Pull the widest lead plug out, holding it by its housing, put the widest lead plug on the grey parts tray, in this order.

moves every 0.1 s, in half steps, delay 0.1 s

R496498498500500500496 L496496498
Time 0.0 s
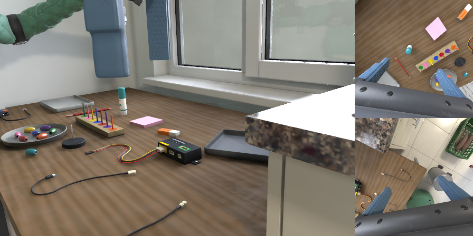C516 R494509317500600500481500402110e396470238 L448513516500600500481500402110e338492568

R495502511500496500500
R496508531500492500488
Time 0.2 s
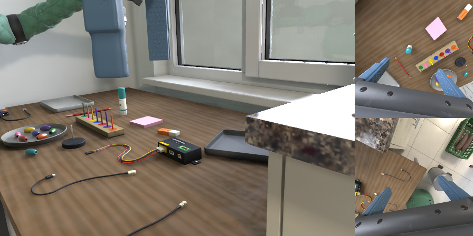C516 R494509318500600500482500402106e396471238 L448513516500600500481500402110e338492568

R495516556500486500500
R493524577500482500492
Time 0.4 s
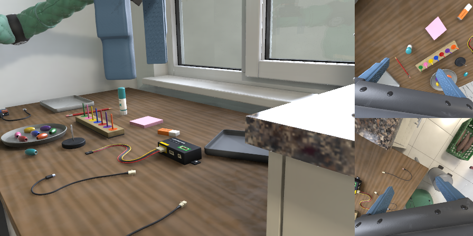C516 R494511323500600500487500401098e398471241 L448513516500600500481500402110e338492568

R490530593500478500500
R489532597500474500491
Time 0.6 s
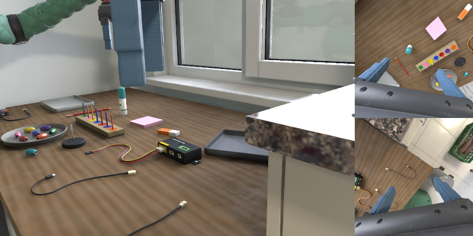C516 R493515333500600500495500400090e402473246 L448513516500600500481500402110e338492568

R489532601501474498500
R491532602501474498492
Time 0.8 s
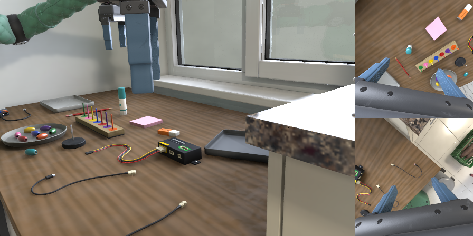C516 R492518344500600500504500400081e406475252 L448513516500600500481500402110e338492568

R491532602500474500500
R489534601502474501491
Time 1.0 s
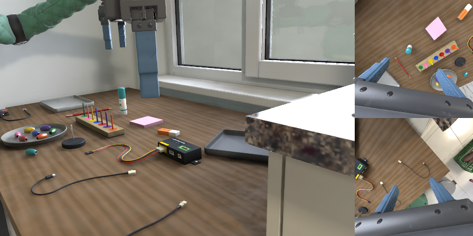C516 R492522355500600499514499401073e409477259 L448513516500600500481500402110e338492568

R490532599502476501500
R489532601501474498492 L499496497
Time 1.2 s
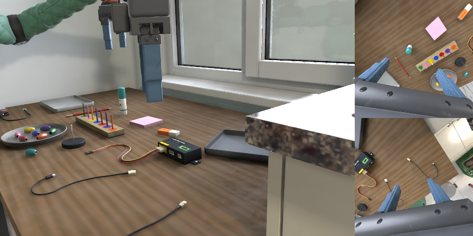C516 R491526366499600500523500403064e413479267 L448513516500600500481500402110e338492568

R490532599501474498500e529516583
R490532599500474500492
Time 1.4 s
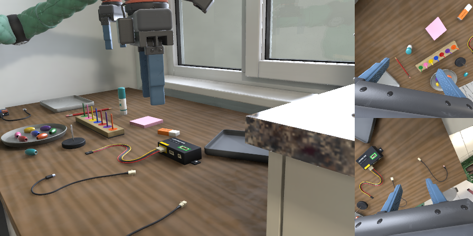C516 R490530377500600500533500406056e416480274 L448513516500600500481500402110e338492568

R491534602500474500500
R491540598501476498497
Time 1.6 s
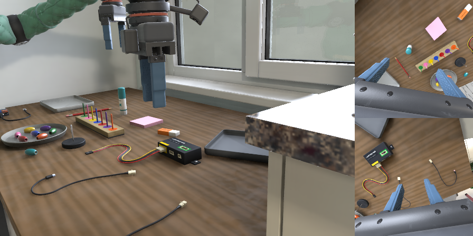C516 R489534388499600499542500409048e418482283 L448513516500600500481500402110e338492568

R490546595501476498500
R491550591501474498500
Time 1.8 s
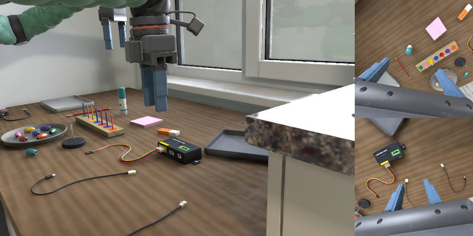C516 R489539399500600499550500413045e420484292 L448513516500600500481500402110e338492568

R492554583503476499500
R492556572502480501500
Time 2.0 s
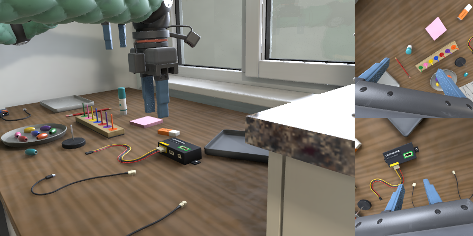C516 R488545408500600500558500418045e421488300 L448513516500600500481500402110e338492568

R493550555500486500500
R495540539
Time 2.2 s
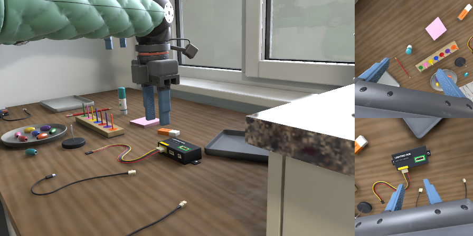C516 R487552415499600500562500422045e422491306 L448513516500600500481500402110e338492568

R496520520
hold
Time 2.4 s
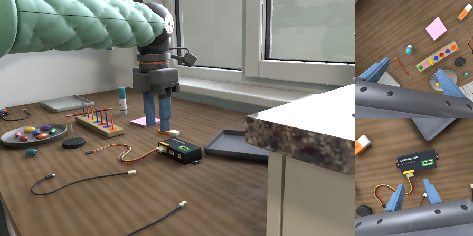C516 R487554418500600500563500422045e422493308 L448513516500600500481500402110e338492568

hold
hold
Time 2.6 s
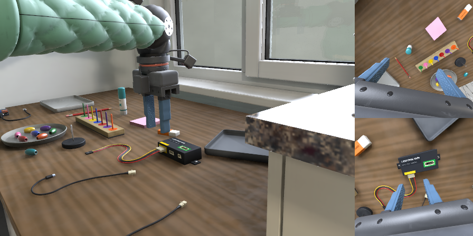C516 R487554418500600500563500422045e422493309 L448513516500600500481500402110e338492568

R498498499
hold
L496496498
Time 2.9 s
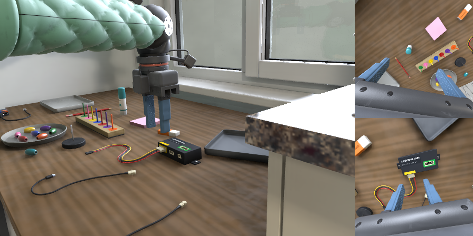C516 R487555418500600500563500422045e422493309 L448513516500600500481500402110e338492568

R497494497
hold
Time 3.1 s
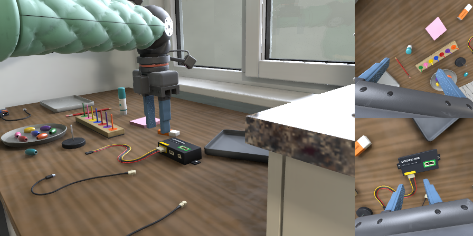C516 R487555418500600500563500422045e422493308 L448513516500600500481500402110e338492568

hold
R496496498
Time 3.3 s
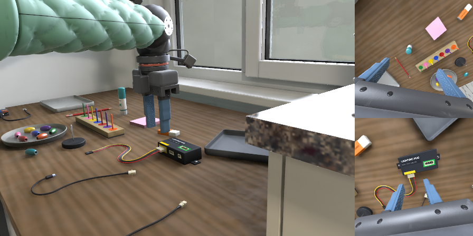C516 R487554418500600500563500422045e422493308 L448513516500600500481500402110e338492568

hold
R496500498500500500497
R495514502
R493528506500500500493
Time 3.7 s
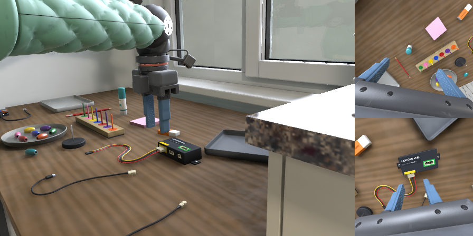C516 R487555418500600500563500422042e422493308 L448513516500600500481500402110e338492568

R493540506
R494544504501502498500
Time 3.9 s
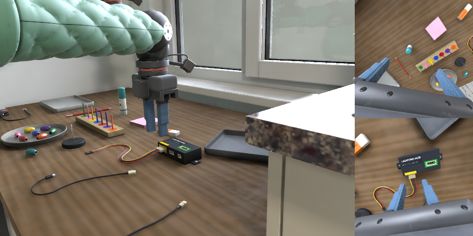C516 R486559419500600500563500422038e422496309 L448513516500600500481500402110e338492568

R495538502
R497528501
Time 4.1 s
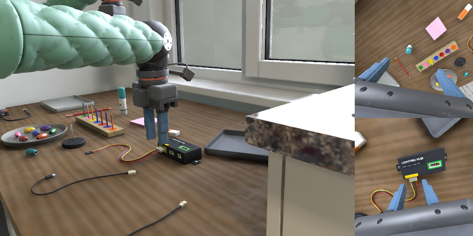C516 R486564419500600500562500422038e422498310 L448513516500600500481500402110e338492568

R498520499
R499514497500500500497
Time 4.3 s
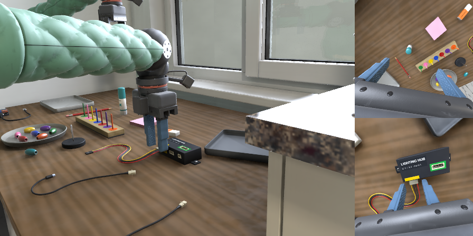C516 R486567419500600500562500422038e422500310 L448513516500600500481500402110e338492568

R497506497500500500497
hold
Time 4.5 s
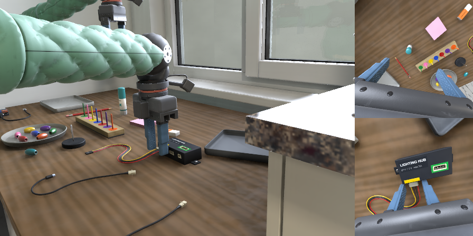C516 R486569419500600500562500422035e422500310 L448513516500600500481500402110e338492568

R498496499
R498496499500500500465
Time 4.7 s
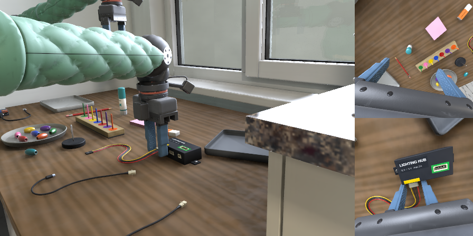C516 R486569419500600500562500422035e422500310 L448513516500600500481500402110e338492568

hold
hold
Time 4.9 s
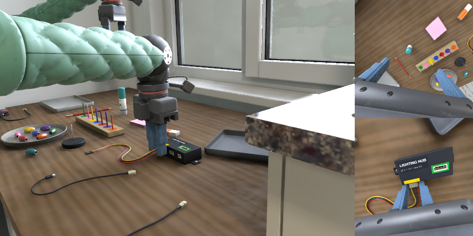C516 R486569419500600500562500422020e422500310 L448513516500600500481500402110e338492568

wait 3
R493496495
R490496494
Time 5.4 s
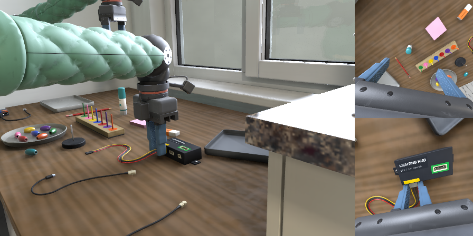C516 R486569419500600500562500422020e422500310 L448513516500600500481500402110e338492568

R485496490
R480496485 L497494497
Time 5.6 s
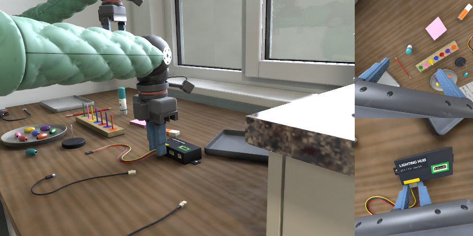C516 R486569419501600500562500421020e422500308 L448513516500600500481500402110e338492568

R476496484
R474496483
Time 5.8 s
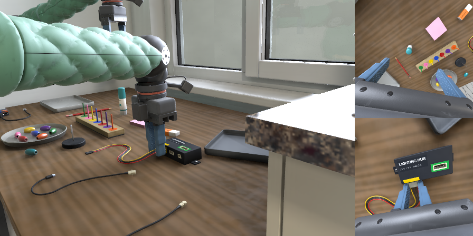C516 R485569418501600501562500421020e422500306 L448513516500600500481500402110e338492568

R480492485
R486488488500502500500
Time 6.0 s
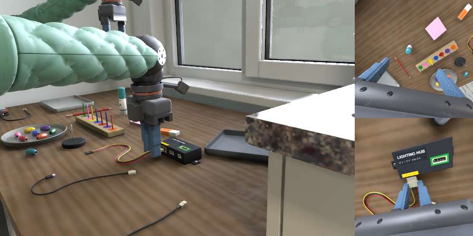C516 R482569416500600500562500422020e421500305 L448513515500600500481500402110e338492568

R489478491500514500500
R490466494500526500500
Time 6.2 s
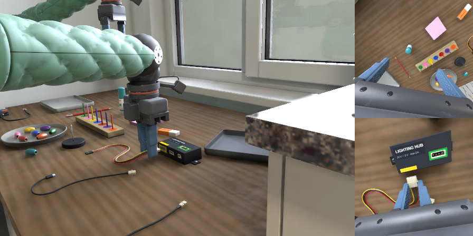C516 R481568415500600500561500420020e421499303 L448513516500600500481500402110e338492568

R493458495500534500500
R497456497502536501500
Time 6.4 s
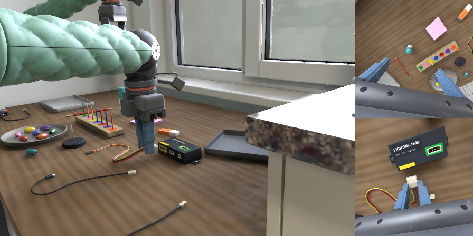C516 R480564415500600500551500414020e421497302 L448513516500600500481500402110e338492568

R499464497502530501500
R499476497500522500500
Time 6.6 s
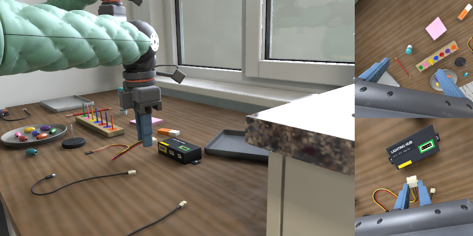C516 R480560415500600500540500408020e422495302 L448513516500600500481500402110e338492568

R498486499
hold
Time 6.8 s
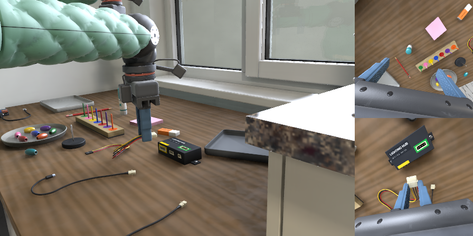C516 R480558414500600500533500406020e422495302 L448513516500600500481500402110e338492568

hold
hold
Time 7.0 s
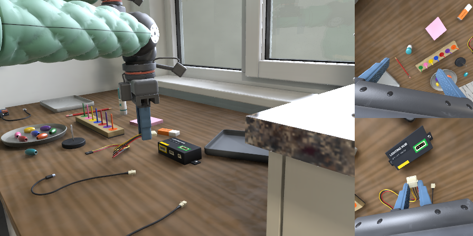C516 R480558415500600500533500406020e422495302 L448513516500600500481500402110e338492568

R506480500501502498500
R516458502502502494500
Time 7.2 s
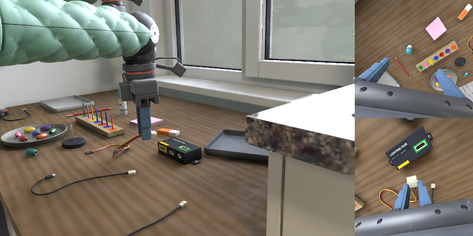C516 R481557415501600500533500406020e422494302 L448513516500600500481500402110e338492568

R528436505503500493500
R541422506504500491500
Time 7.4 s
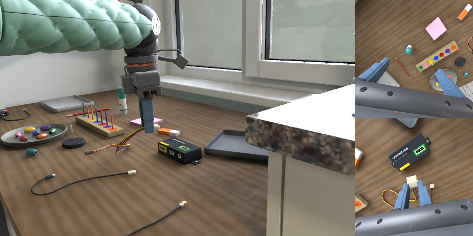C516 R484550415503600501533500406020e422490303 L448513516500600500481500402110e338492568

R558422511505500489500
R574436515503500488500
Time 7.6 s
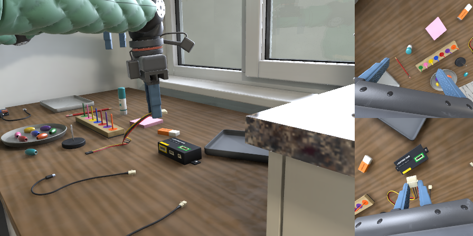C516 R490542416507600503533500405020e422486305 L448513516500600500481500402110e338492568

R588470518503500488500
R596502517505500489500
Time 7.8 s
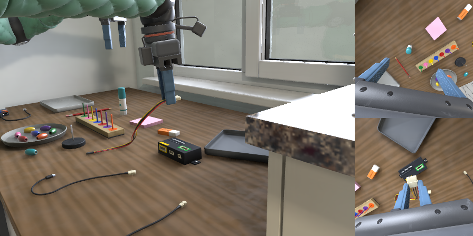C516 R499538419510599504533500405020e422484311 L448513516500600500481500402110e338492568

R595532517505500487500
R591548515503500486500
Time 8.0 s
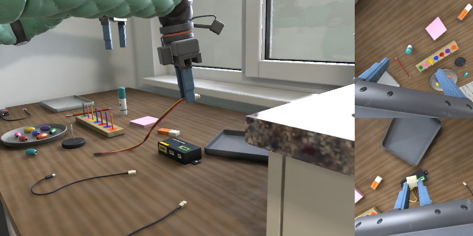C516 R510542420514599505533501405020e422486318 L448513516500600500481500402110e338492568

R583560514503500488500
R576568514504500491500
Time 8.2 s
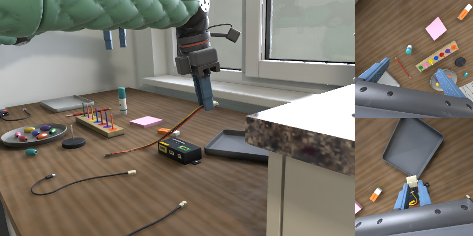C516 R520548422517598506533500406020e422490326 L448513516500600500481500402110e338492568

R560574511
R546576508
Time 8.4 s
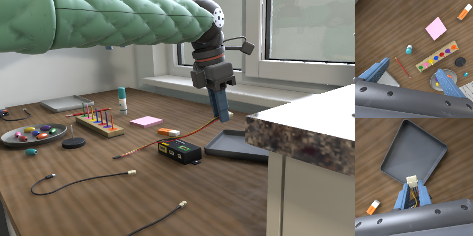C516 R527556424519598507533501406020e421494335 L448513516500600500481500402110e338492568

R526564504499500497500
R513550501
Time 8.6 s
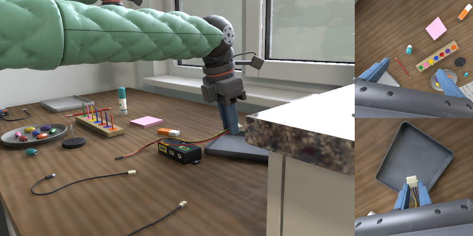C516 R531563425519598507533501406020e420499342 L448513516500600500481500402110e338492568

R505534498
R501524498
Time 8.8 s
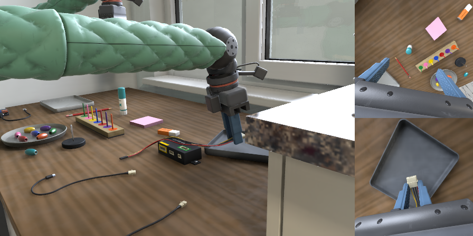C516 R532567425519598507533500406020e419501345 L448513516500600500481500402110e338492568

R497512497
hold
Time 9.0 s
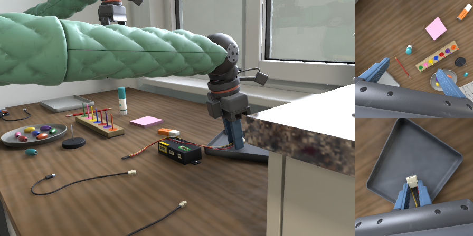C516 R532570425520598507533500406020e419502346 L448513516500600500481500402110e338492568

hold
hold
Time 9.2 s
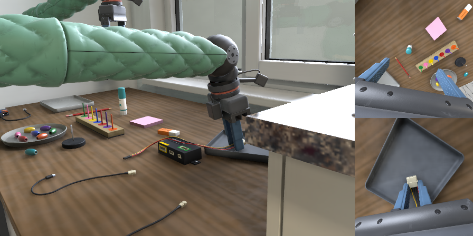C516 R532570425520598507533500406020e419502346 L448513516500600500481500402110e338492568

hold
R494496498500500500525
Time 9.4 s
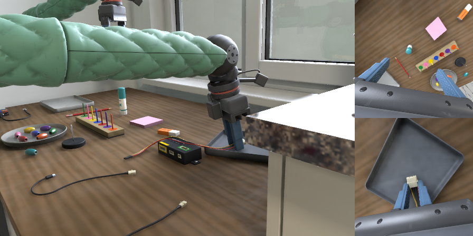C516 R532570425520598507533500406020e419502346 L448513516500600500481500402110e338492568

hold
hold
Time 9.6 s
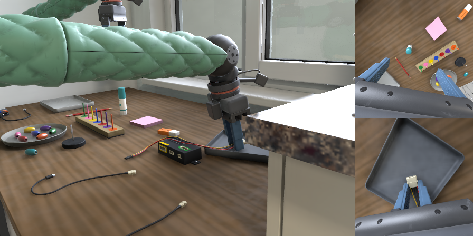C516 R532570425519598507533500406035e419502346 L448513516500600500481500402110e338492568

hold
R495490496
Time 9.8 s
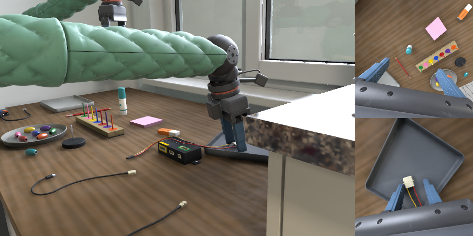C516 R532570425519598507533500406045e419502346 L448513516500600500481500402110e338492568

R495474496
R496452498
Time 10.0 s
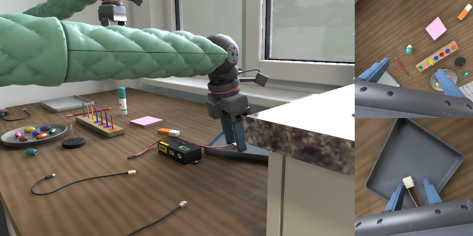C516 R532568425519598507533500406045e419501345 L448513516500600500481500402110e338492568

R496428498
R494412498
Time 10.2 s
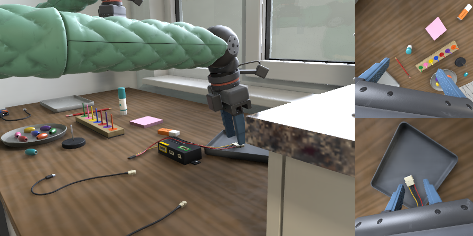C516 R532561425519598507533500406045e419497345 L448513516500600500481500402110e338492568

R495406496
R495416496
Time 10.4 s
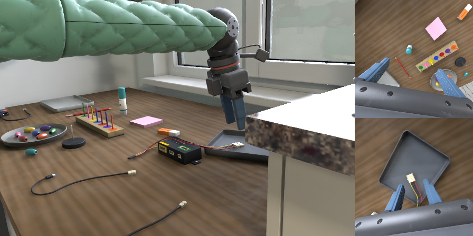C516 R532551424520598507533500406045e420492343 L448513516500600500481500402110e338492568

R494438500
R496456498
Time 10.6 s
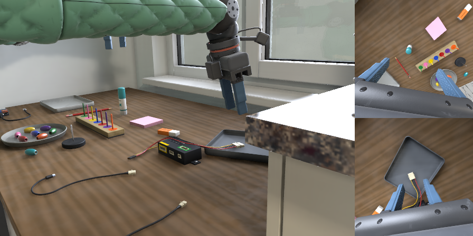C516 R532544425520598507533500406045e420488343 L448513516500600500481500402110e338492568

R496478498
hold
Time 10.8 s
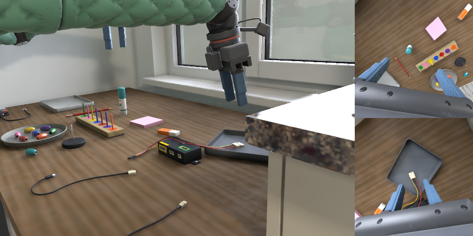C516 R532542425520598507533500406045e420487343 L448513516500600500481500402110e338492568

hold
hold
hold
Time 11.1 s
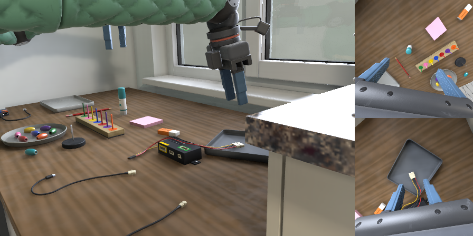C516 R532542425519598507533500406045e420487343 L448513516500600500481500402110e338492568

hold
R493494497
hold
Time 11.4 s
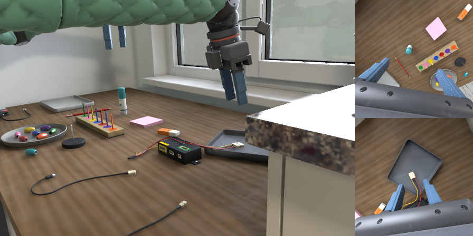C516 R532542425519598507533500406045e420487343 L448513516500600500481500402110e338492568

hold
hold
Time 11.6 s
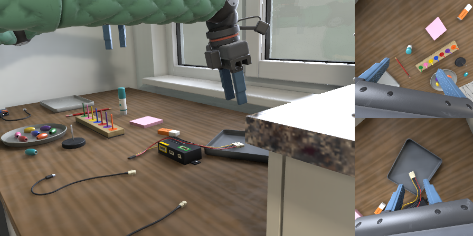C516 R532542425520598507533500406045e420487342 L448513516500600500481500402110e338492568

hold
hold
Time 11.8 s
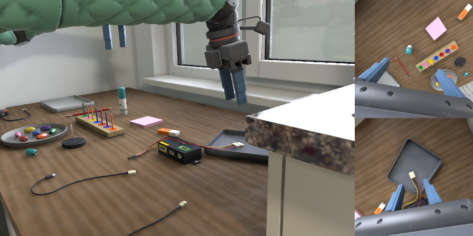C516 R532542425519598507533500406045e420487342 L448513516500600500481500402110e338492568

hold
hold
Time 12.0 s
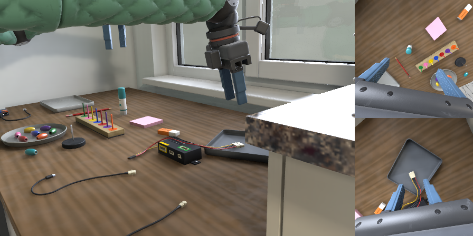C516 R532542425519598507533500406045e420487342 L448513516500600500481500402110e338492568

hold
hold
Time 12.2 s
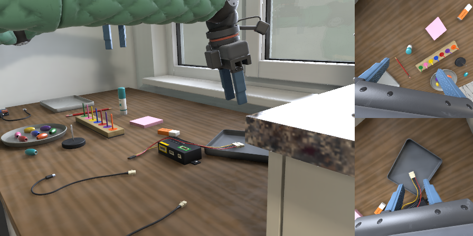C516 R532542425519598507533500406045e420487342 L448513516500600500481500402110e338492568

done
